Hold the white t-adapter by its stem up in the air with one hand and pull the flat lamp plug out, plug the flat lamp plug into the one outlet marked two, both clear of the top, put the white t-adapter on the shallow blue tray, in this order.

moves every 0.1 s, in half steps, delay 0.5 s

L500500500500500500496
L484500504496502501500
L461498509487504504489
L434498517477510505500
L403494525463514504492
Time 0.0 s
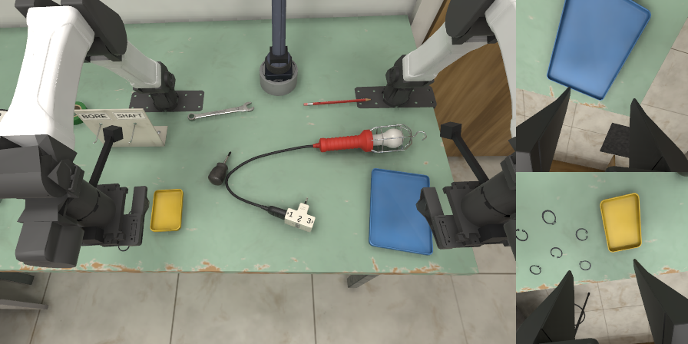C563 R431644305502600501600498498075 L577646304498600500600502500075

L377488524450518505500
L366486521443518506492
L365492516440516509500
L369498512442514511500
L374506511442512511500
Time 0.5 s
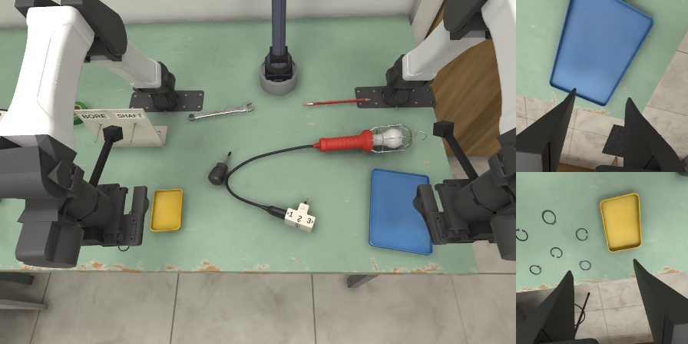C563 R431644305502600501600498498075 L573648307497600499600503497054

L375508507442512511500
L377512506443510512500
L378512504443508512500
L390518499450506511500
L407526497459504508500
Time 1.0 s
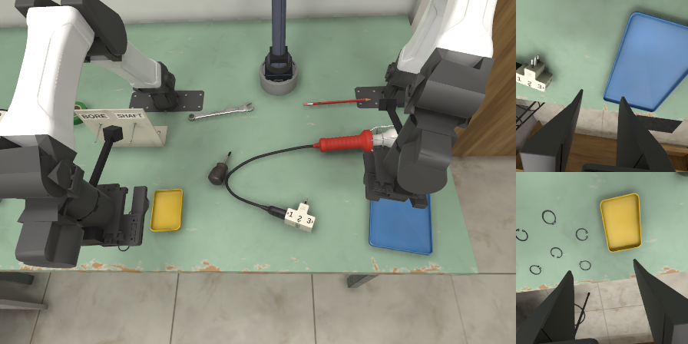C563 R431644305502600501600498498075 L549647317491596475597504478046

L434522488467498506500
L460516483
hold
hold
L499514487
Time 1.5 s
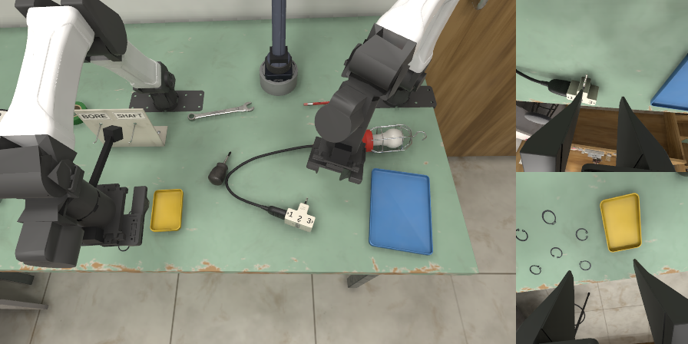C563 R431644305502600501600498498075 L525653324481586453593500463046

L501526480496496496500
L500540467493500493500
L496556449490500493500
L490564433486502494500
L480560420483504497500
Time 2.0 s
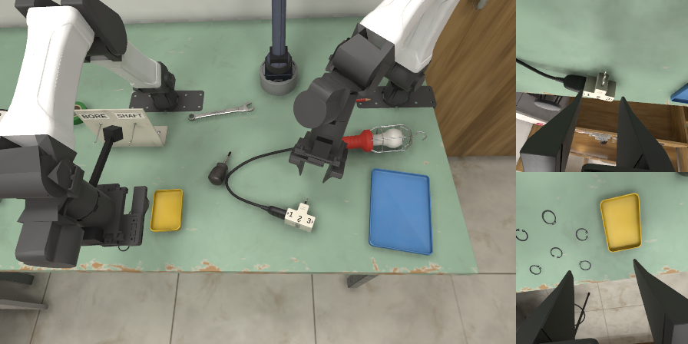C563 R431644305502600501600498498075 L520653322479581445593500463046

L472548414482504501500
L463534422484506507500
L461520432487508509500
L464506444488506511500
L465494453
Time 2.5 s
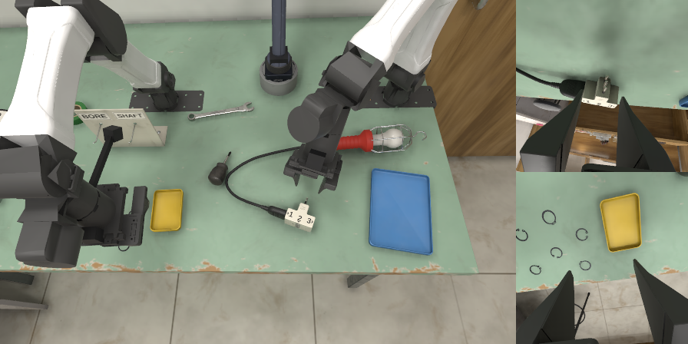C563 R431644305502600501600498498075 L518661316480580444593497463046

hold
L477492475
hold
hold
hold
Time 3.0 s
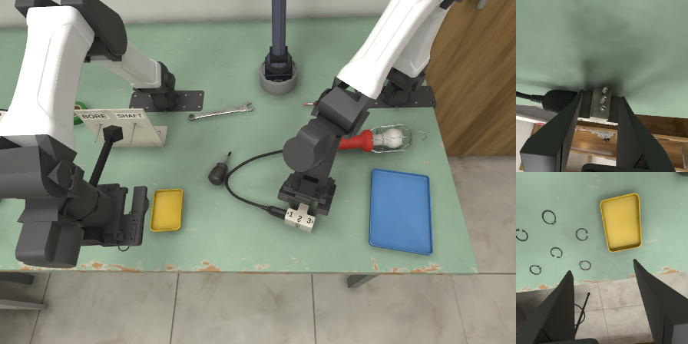C563 R431644305502600501600498498075 L515668308479578441592496462046

R513492502493494496500 L485496484497504506460
R527482502486488491496 L485496484497504506460
R544468506478480485500 L485496484497504506460
R559450508470472479497
R572434504460466475500
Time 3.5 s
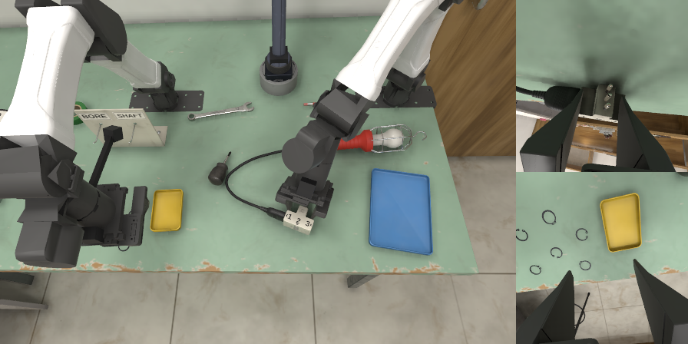C563 R431644305502600501600498498075 L514667307478577440592496461046

R578428501457464472497 L488494484
R578432501457464472500 L492486488498502504500
R578438501460464472497 L495472491
R576444503460462472500 L499448496500500506500
R575442504460462472497 L500422500
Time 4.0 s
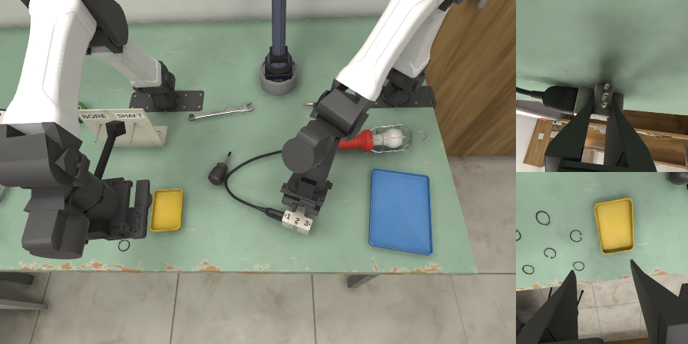C563 R435641307506600496600494505068 L514667307477576440592497461019

R575440504460462472500 L500390500501498507500
R575436504460462472497 L500362500500498511500
R578434504459462473500 L504348502499496514500
R579438506460462472500 L517348509502496514500
R579444508460462472500 L532358520509494513500
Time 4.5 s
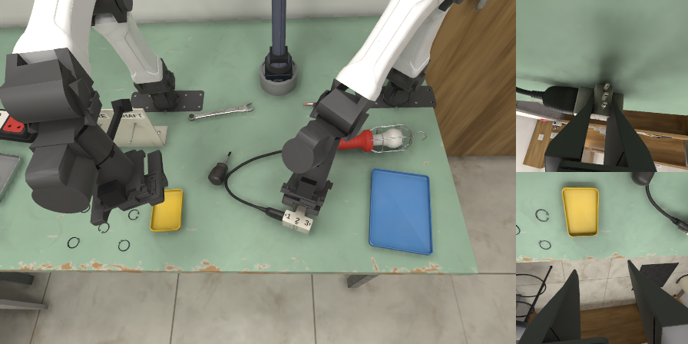C563 R448630309524594476594483528059 L515666307478578441592496461019

R578452507460462472496 L543368526512494513500
R578462507457462472500 L543382528514494512500
R576470506457462472500 L539398530512494513500
R578472504457462472500 L525424526
R576470503456462470497
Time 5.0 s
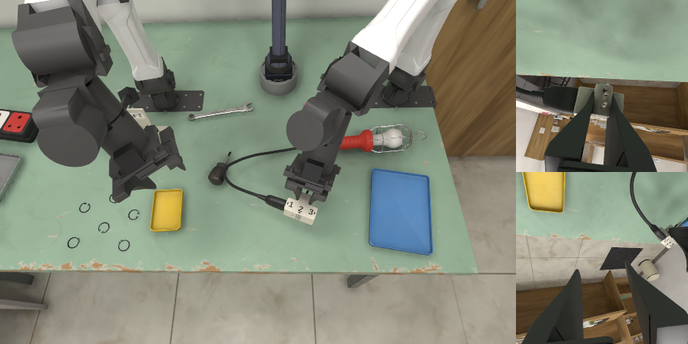C563 R459621310540585465586479547056 L515647307476576440592499462019

R578466501454462471500
R579466503453462470500
R581464504453462470500
R580464507453462470497
R578462507453464470500
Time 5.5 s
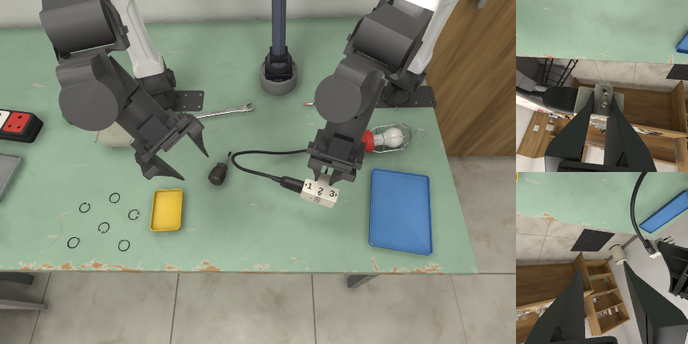C563 R472617313560569460570478568049 L522632310476579444593503465019

R576462508453464470500
R575466507453464470500
R572476504456468473500
R567506495467476479500
R561536487478486485497
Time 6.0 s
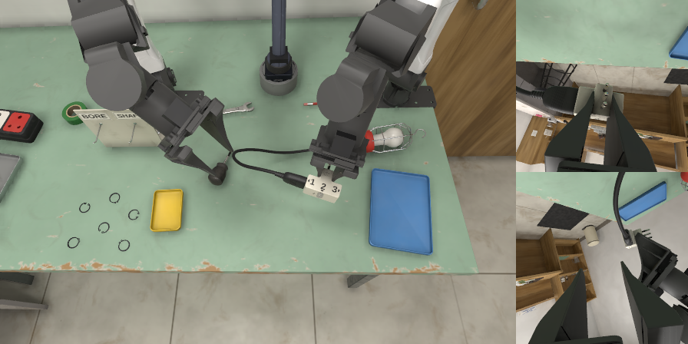C563 R484615315576552461553484583046 L523632311477581446593503464019

R552548482488492490497
R542554480
R530544483
R519526488
hold
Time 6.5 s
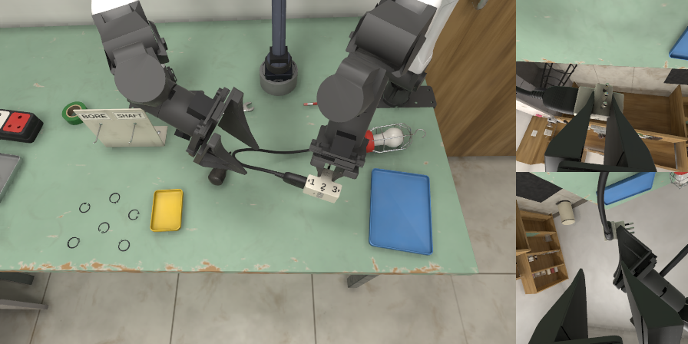C563 R495616316587536466539494592043 L523632311477581446593503464019

hold
hold
hold
hold
hold
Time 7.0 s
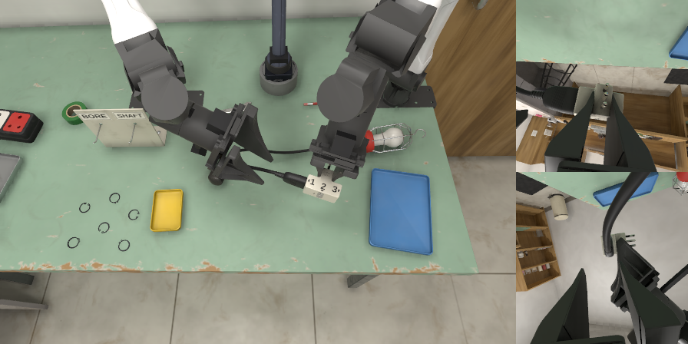C563 R499622314589533467536495593043 L523632311477581446593503464019

R514524503506498497500
R527532508509496495500
R541544509512496492500
R551552507513496491497
R559542499509498489500
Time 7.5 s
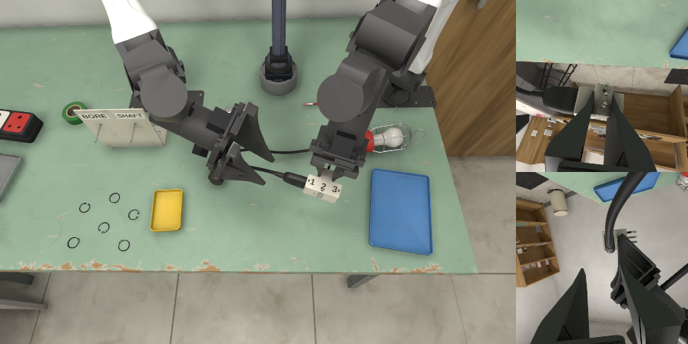C563 R500621314589531467536497593043 L523632311477581446593503464019

R560524488503500489500
R556508478
R548498475495504491500
R536494474
R526486475495506494497
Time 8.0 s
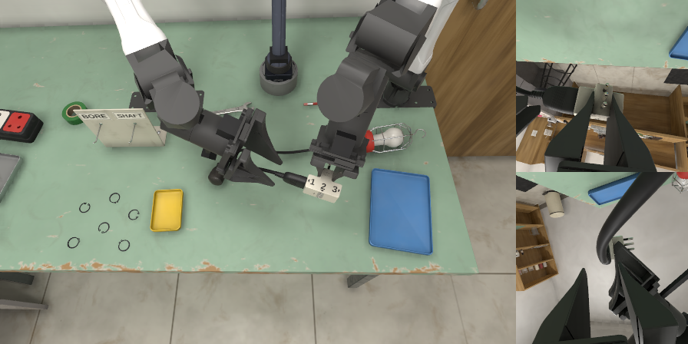C563 R504626315590530470534492594040 L523632311477581446593503464019

R519480477493504493497
R516478479495504494500
hold
hold
hold
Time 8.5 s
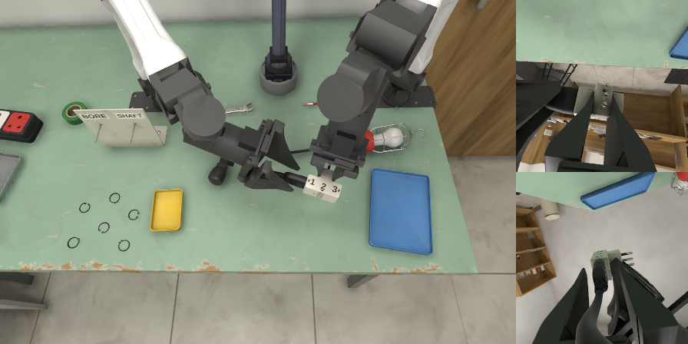C563 R512630314591529472533489594037 L523632311477581446593503465019

hold
R512486486496502496463
hold
hold
hold
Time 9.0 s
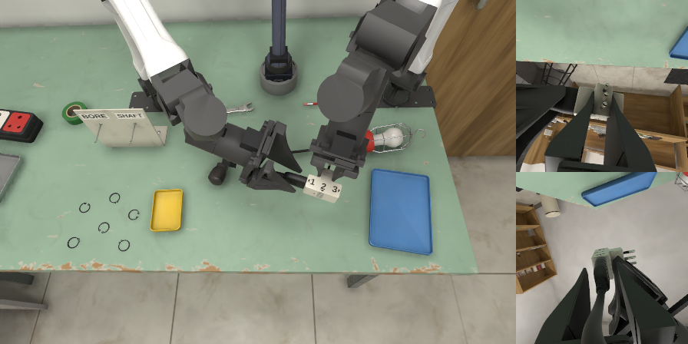C563 R513629313592528471533490594037 L523632311477581446593503465019

hold
hold
R500502494501502501500 L519482491496492498500
R489516502508504506500 L547500483495486483500
R479528506512504510500 L574506480495480472500
R471540510517506512500 L601510477494474462500
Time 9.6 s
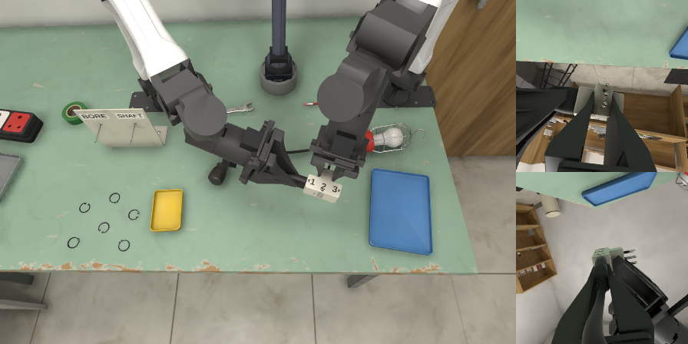C563 R513629313592527470533490594013 L523632311477581446593503465019

R465550516522506515500 L627510475492468450500
R458560520526508519500 L652510473491460440500
R451570524530510521500 L679508472490456430500
R442578526534512525500 L703506472489450420500
R437588532539512527500 L730500471488444410500
R429596536544514530500 L756494472488440399500
R422606540547516533500 L780488475487434389500
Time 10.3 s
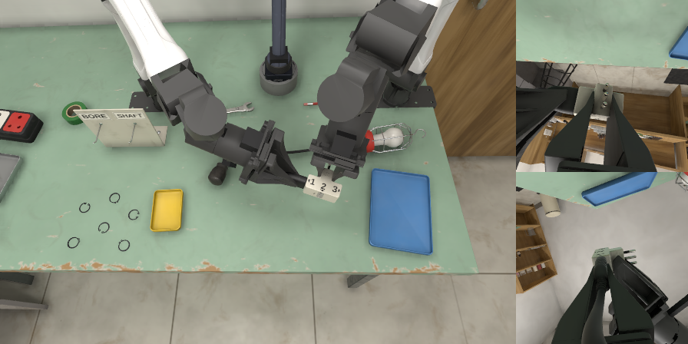C563 R512629313591528470534490594013 L524632311479581446594501465019

R416612542551516534500 L799482475484430381500
R415612544551516534500 L798480477484432381500
L742478490
R461552531525508518500
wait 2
R490504507
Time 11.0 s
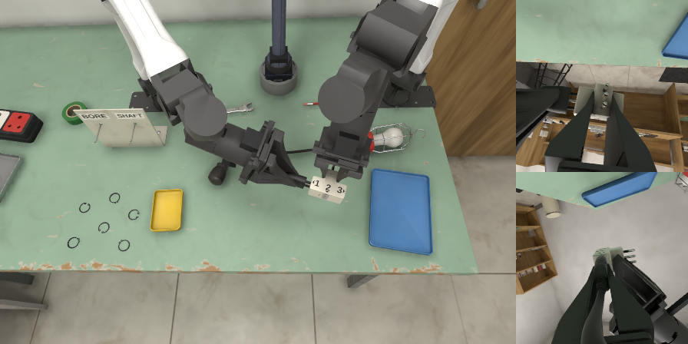C563 R510631313590531470535487593013 L533633309493582443596489473019

L515500510
R493496507497500500500 L501500507503508497500
R494488508493496496500 L487502507504518504500
R494480508489492494500 L477502505505530509500
R494472508483490491500 L467500503505540514500
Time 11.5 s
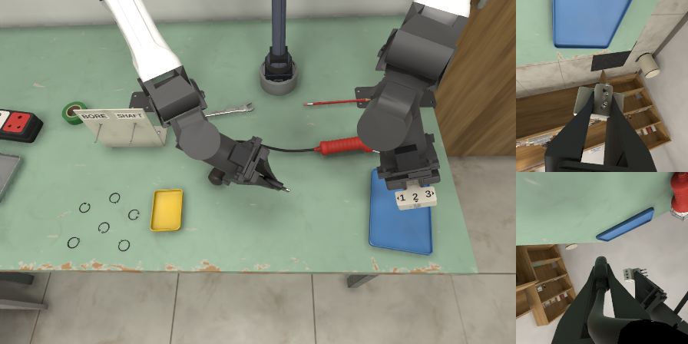C563 R502644317584547473542475587013 L561631307536573443589454497019

R494462505479486489500 L460496499505548517500
R496456504476486486500 L456492494504554519500
R497456503476484486500 L454494494505556520500
R497458503475484485500 L451496494506558519500
R496460504476484486500 L452496495506560519500
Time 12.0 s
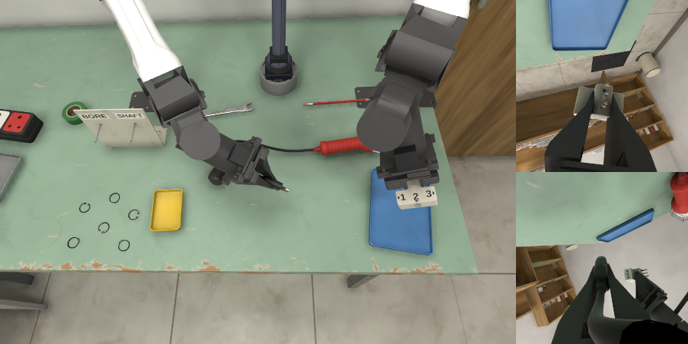C563 R502644318584547473542476587013 L561632307534575443588453491019

R496460504476484486500 L454494494505560517500
R496458504476484486500 L452486490501560518500
R497456506475484485500 L450480487499560520500
R496458507475484485500 L448486488504560519500
R496458507476484486500 L451496491508560514500
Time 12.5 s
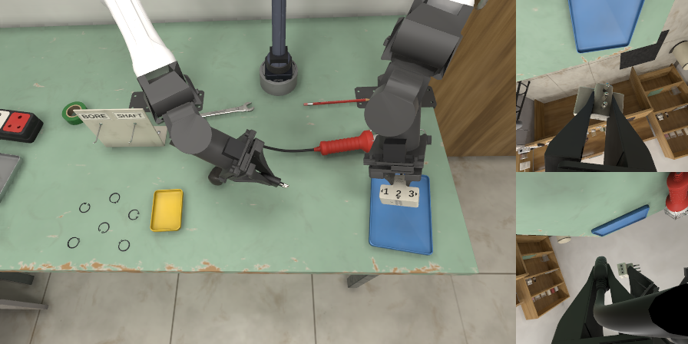C563 R501640318587541474536481591013 L555632308512580441586461466019

R496456507476486486500 L451498494511560515500
R496456504475486488500 L449498493511560515500
R497456506475486488500 L449498493511560515500
R500460506476486486500 L452500498512560516500
R507466502479486489500 L453500503514560515500
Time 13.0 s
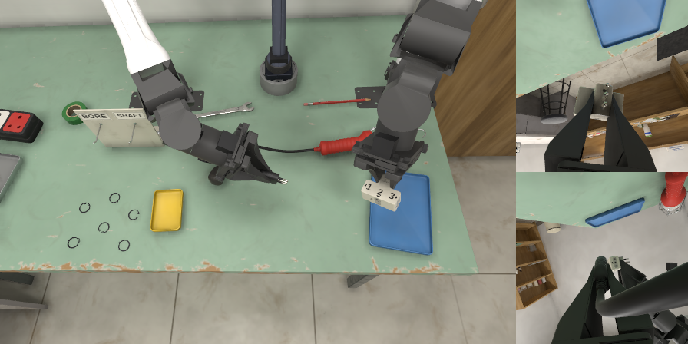C563 R500636318591535476529487595013 L549632307489583446574470440019

R516470499483488491500 L453498505512560516500
R519476494488492492500 L453496505512560516500
R522480488492496494500 L454496507512560516500
R523484484493500496500 L457496507512558516500
R525486482 L459496508511558517500
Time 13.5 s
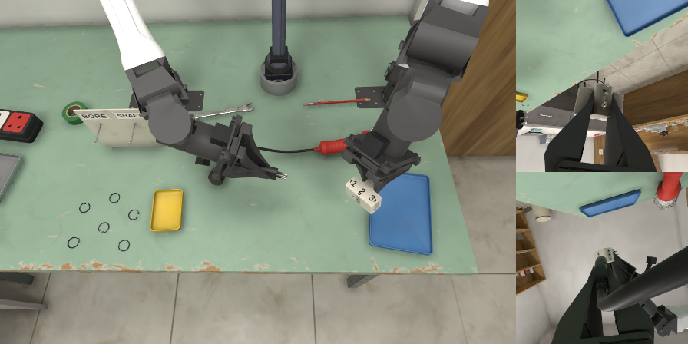C563 R499632318593529479524494597013 L543633306470585456556478420019

R523484481 L459498511511558517500
R519480479 L460496513512558519500
L459496511512558519500
R513476479 L460494513512558519500
L458494517512556516500
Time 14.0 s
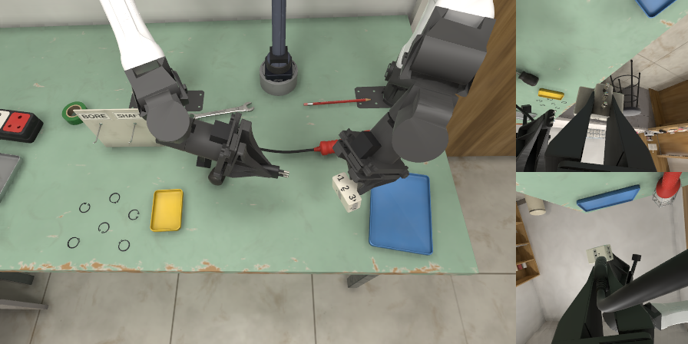C563 R501632319594527481521496598013 L535633306452584475528487405019

L455494522512554516500
L457494524511544515500
L457496524508536512500
L463496518507522507500
L466496510501514504500
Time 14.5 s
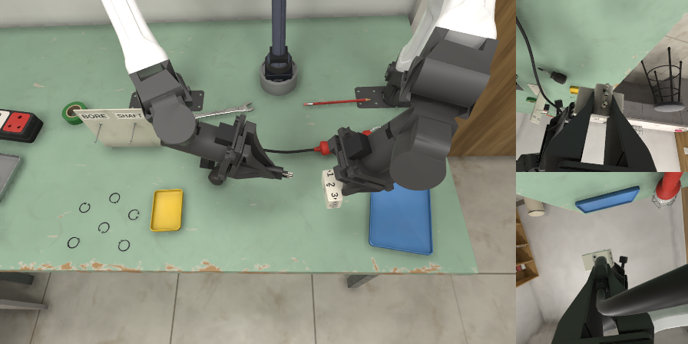C563 R502632318594527481521496598013 L530634307442582493502493400019

L474496502500506503500
L483498497499502501500
L488498492
hold
hold
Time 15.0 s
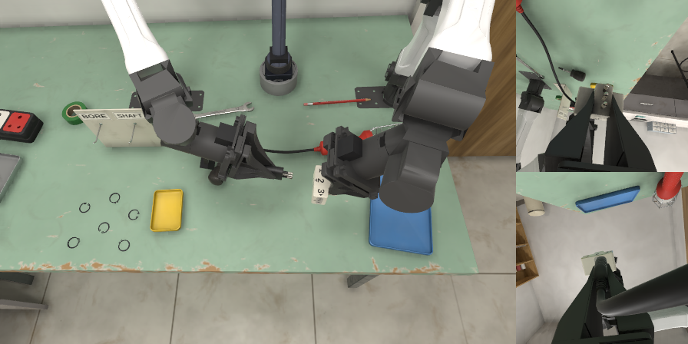C563 R502632318594527481521496598013 L524633309439579510480497402019

R515472478492502494500 L483496494497502503500
R519466474489502491500 L477494496497504503500
R524458470486502491500 L472492499496506504500
R525454468485502490500 L469490499496506504500
R522456471 L473490495496506504500
hold
L482492489
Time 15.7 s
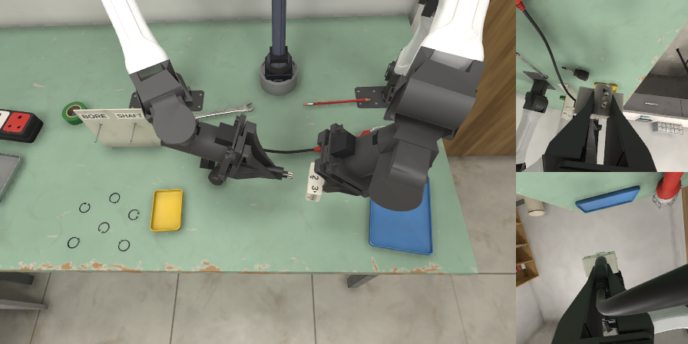C563 R502632318594527481521496598013 L522633309439579511479497402019

hold
hold
R513478485 L483498497
R516478488 L479498501
R519478491496500496500 L476498503
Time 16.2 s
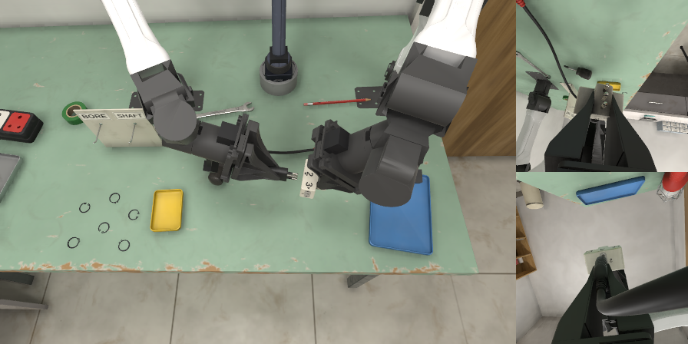C563 R504629316595524480521499598013 L520632310439578511476495403019

R519480491 L474498505501502501500
hold
hold
hold
R515478486
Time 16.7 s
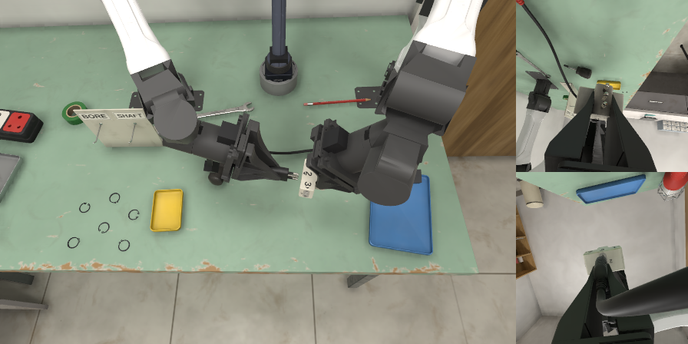C563 R505628316595524480520499598013 L519632311439578512475495403019

hold
hold
R513474485 L480494499
R515472484492502494500 L479492498498502504500
R513468482 L477490496
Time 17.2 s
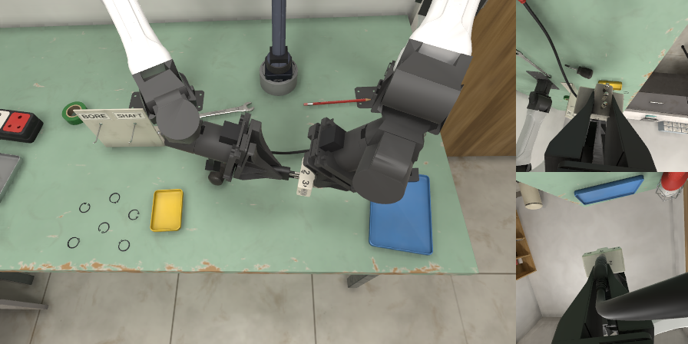C563 R505629317595524481520498598013 L519632311439579512475496403019

R515468481 L478488494
hold
hold
L479492498498502504500
R515472486
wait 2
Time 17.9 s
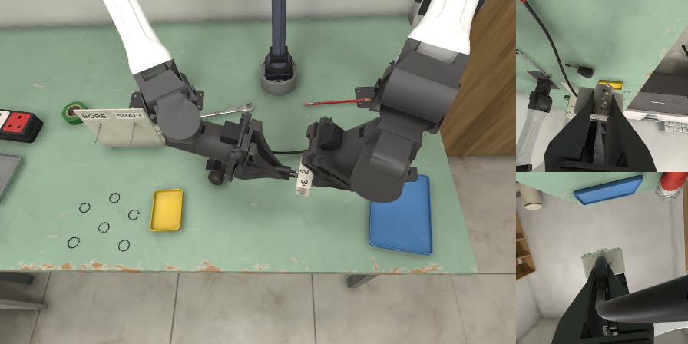C563 R506629317595524481520498598013 L518632311439579512475496403019

R524464491489496491500 L449482507499510517500
R535454497486492488500 L419470516499518528500
R545444502484488485500 L390458529500526541500
R554432505478484482500 L365446543502532552500
R563422509472480479500 L344434558505540564500
R569410510468478475500 L326422569509544574500
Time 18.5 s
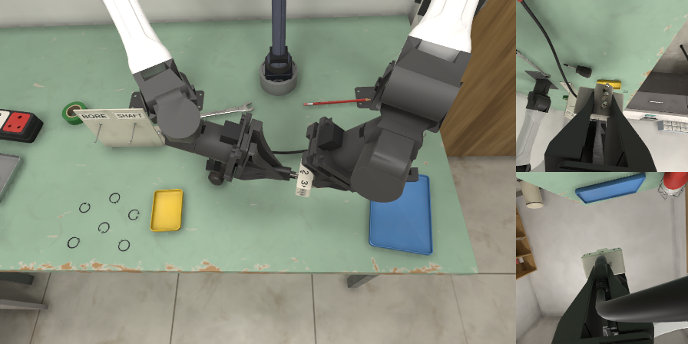C563 R506628316595524480521499598013 L518631311439579511475495403019

R579398514463474472500 L306410585511552585500
R588386519459470467500 L284396603514562597500
R597374525455468466500 L266380622515570607500
R602366531450464461500 L253368640517578615500
R604362532 L253366643518578617500
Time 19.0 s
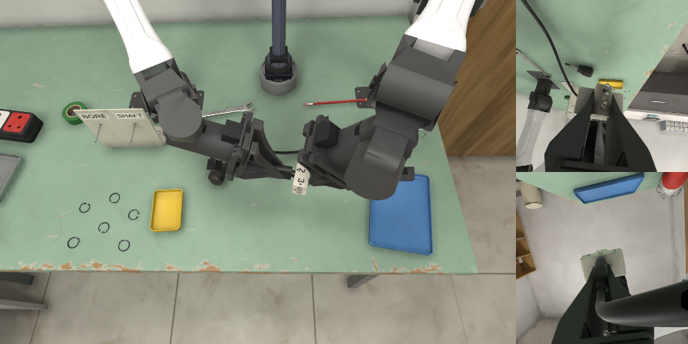C563 R507628317595523481520499598013 L516631312439578512474495404019

R601364529450464461500 L259366640518578617500
hold
hold
R591376522452468466500 L281384622516568602500
R583388516456472470500 L301400606517560591500
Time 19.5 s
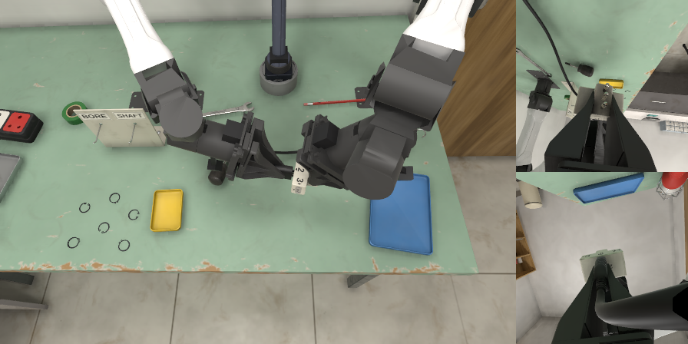C563 R508628317596523482519499598013 L514631313438577513473495404019

R576396511460476472500 L318412593514554583500
R569404507463478475500 L335424578512546574500
R562412502465482478500 L352434564509540565500
R555420498470484479500 L369444553506534557500
R547428495472486482500 L388452541505528550500
R541436492477490484500 L408462528504522540500
R533446488479492487500 L430470519502516531500
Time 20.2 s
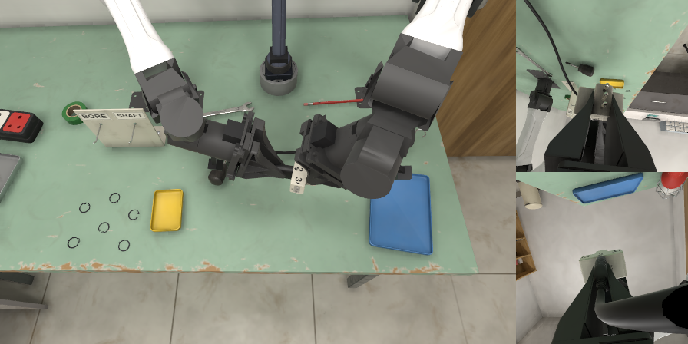C563 R508628317595523481519498598013 L514631313438577513473495404019

R524454488483496488500 L450478508502512523500
R516462485486498491500 L472486499499506514500
R508474485490500495500 L495494491498500504500
R495492488497504500500 L526504481497494494500
R482508492504506504500 L558512474496488484500
R472520491508510506500 L583518469495484474500
R469524493510510507500 L594520469495482469500
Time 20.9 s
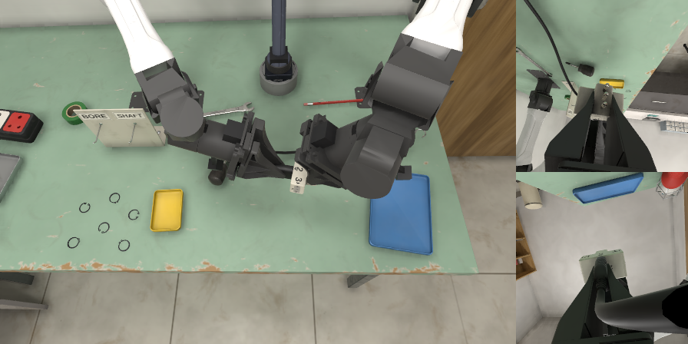C563 R507628317595523481520498598013 L515631312439578513474495404019

R482512492504506504500 L566514477497488479500
R495498491500504500500 L532506487497494491500
R500494492500502500500 L523504489497496494500
hold
hold
R497494491499502501529 L524506488
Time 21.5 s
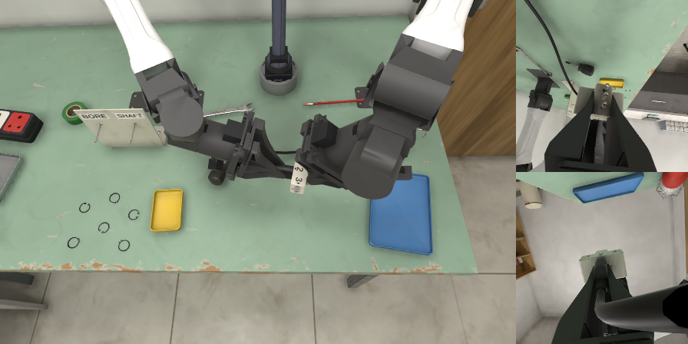C563 R506628316595524480521498598013 L517631311440579512475496403019

hold
hold
hold
R497492491
R493480496496500498500
R484466501
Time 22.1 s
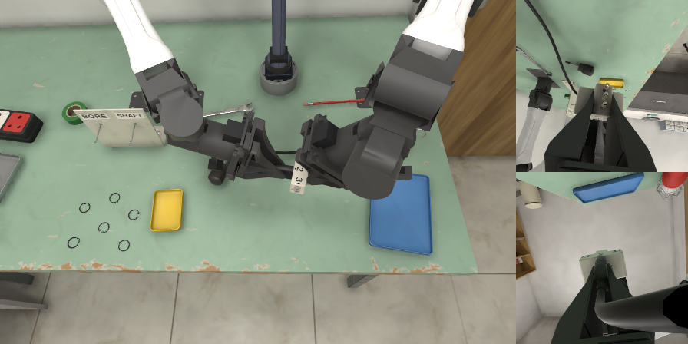C563 R506628316595524480521498598024 L517631311440579512476496403019

R469444505493498498500
R453418511
R441386516490496495500 L510502505500496500500
R440368521 L517504506500490503500
R448374526 L534510507500478503500
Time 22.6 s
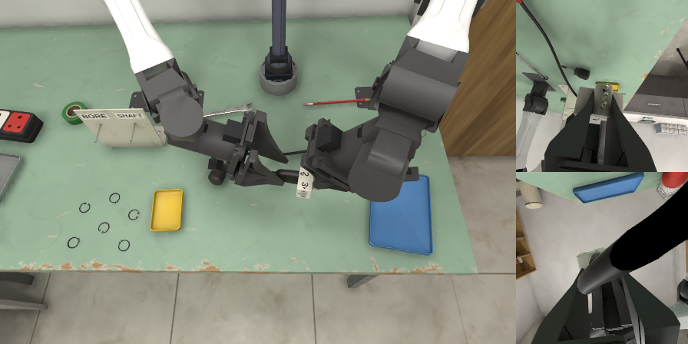C563 R506628316595524480521498598042 L519632310441580510477495403019

R459396530 L551510502497466506500
R473434530 L570504493491456508500
L578506484488448508500
R491488522506494503500 L587514479488444508500
L590522476490442507500
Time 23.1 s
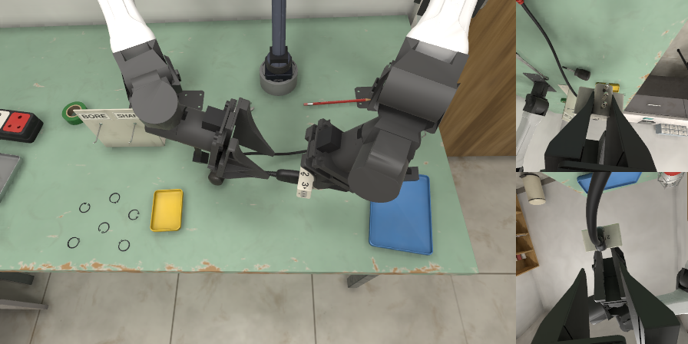C563 R498614316595521477523502597042 L520634311442581511478498402019

L590526473490442504500
L592526472490442504500
L590526473489442502500
L593530474489442502500
L594538475489442502500
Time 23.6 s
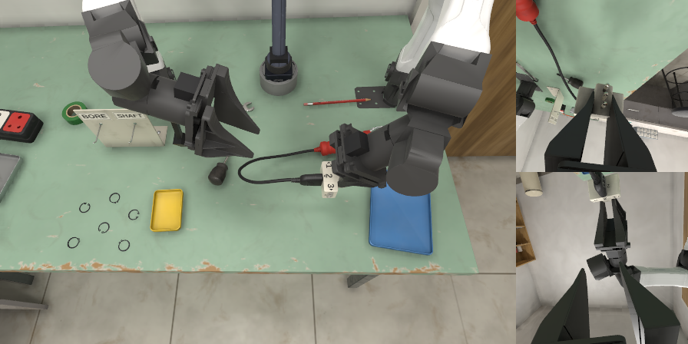C563 R494606318595522479521500598042 L534640313440580499502500400019

L594546472489444502500
L587548473489448502500
L577546474490452501500
L559542478492462500500
L542536480494472500500
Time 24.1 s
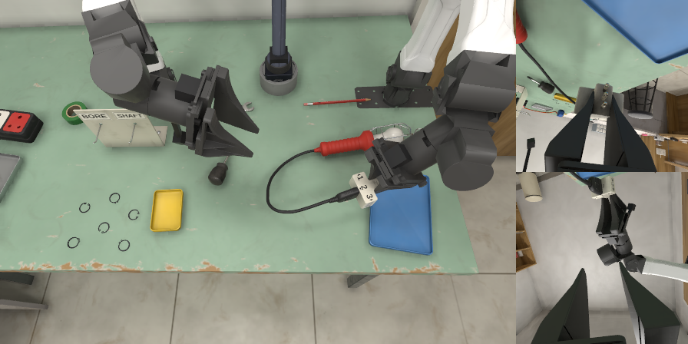C563 R494607319595523480521499598042 L551649313444580481535502406019

L526524481494482500500
L516514482496488498500
L512510486
hold
hold
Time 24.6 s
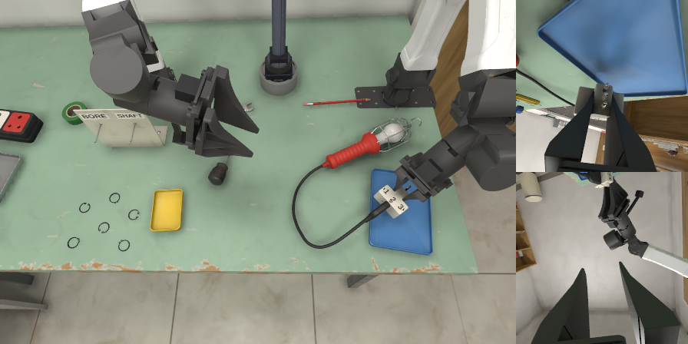C563 R494607319595523480521499598042 L564659313450581468558504418019

L512510492493498496500
L516514491488500492500
L520528492488502492500
L521540494488504492500
L522542491489504491500
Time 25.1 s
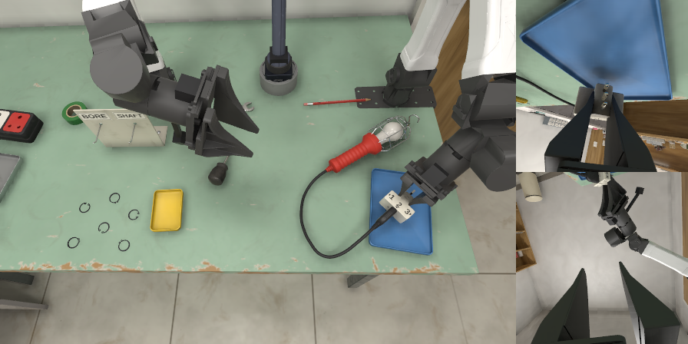C563 R494606319595523480521499598042 L567661311452580464562502422019

L516538488
L512532486
R497478506
L512520492496500496500
hold
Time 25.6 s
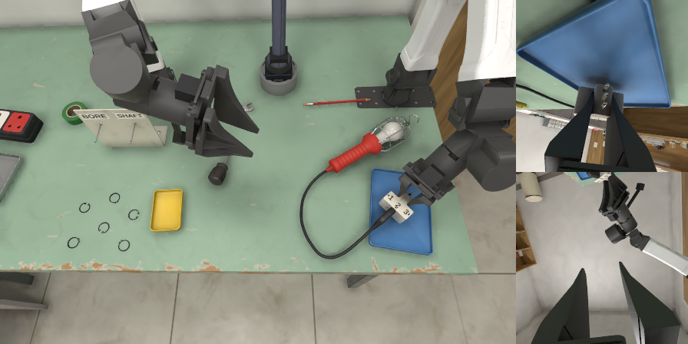C563 R494606319595523480521499598042 L568665312453580463561499421019

hold
L510518502502500496519
hold
hold
hold
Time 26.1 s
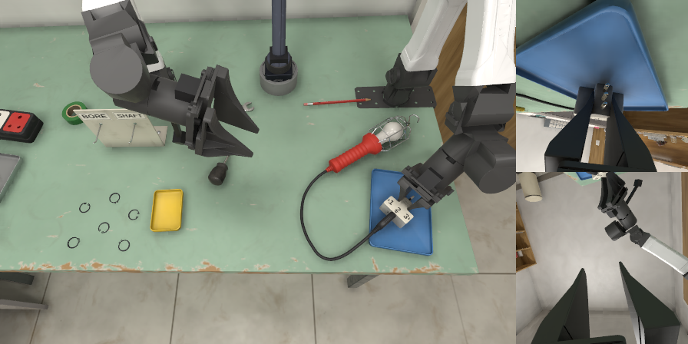C563 R494606319595523480521499598042 L568667311453579460560496420019

R497478506 L510514502
L507504499499500499500
L506490497496500498500
L510476499494502500500
L517456503493502501500
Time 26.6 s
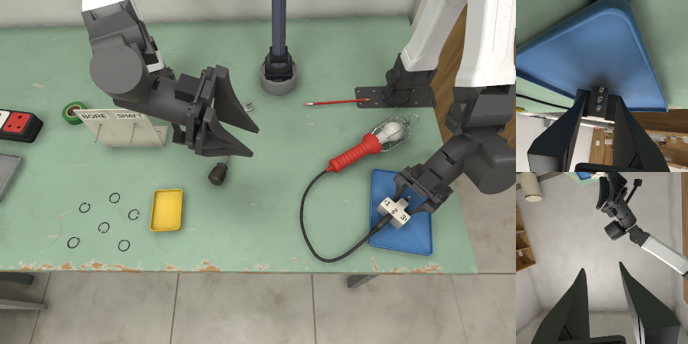C563 R494606319595523480521499598042 L568668310453579461560496420038

L525430512492502500500
L528402518
L525374518
L518362519
L510372526
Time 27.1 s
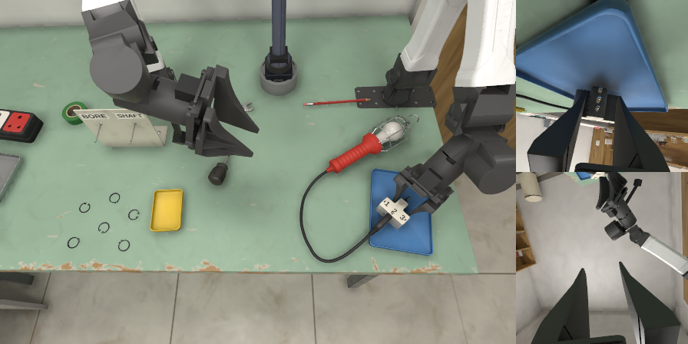C563 R494606319595523480521499598042 L569667310453579460560496420038

L502394531504506504500
L496430537
hold
hold
hold
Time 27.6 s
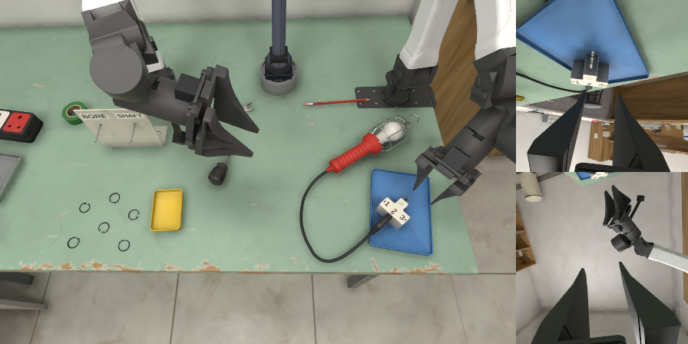C563 R494606319595523480521499598042 L575648311455577454561489422038

hold
hold
hold
hold
hold
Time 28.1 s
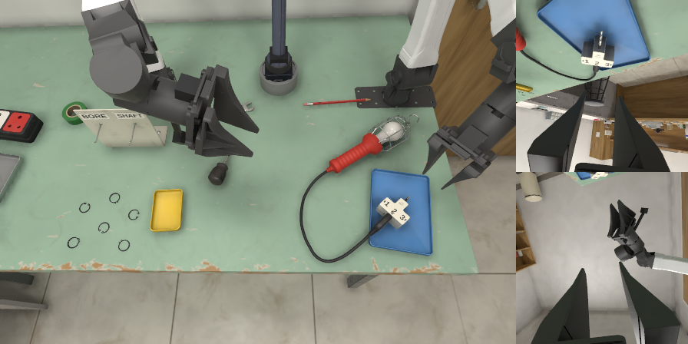C563 R494606319595523480521499598042 L575641314454578458561493421038

hold
hold
hold
hold
hold
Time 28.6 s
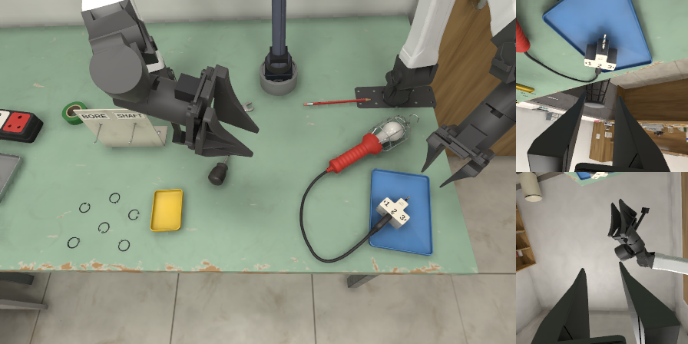C563 R494606319595523480521499598042 L575642315454579459560494421038

hold
hold
hold
hold
hold
hold
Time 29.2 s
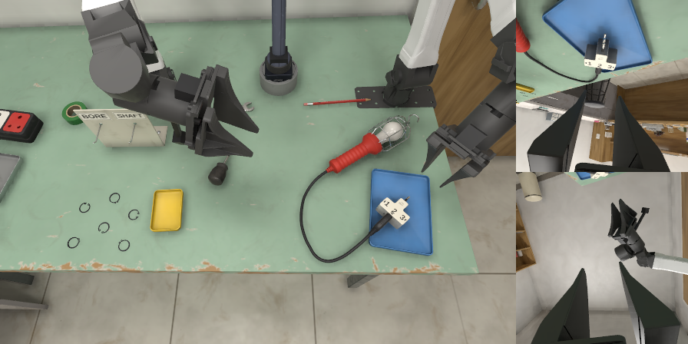C563 R494606319595523480521499598042 L575641315454579459560494421038

done
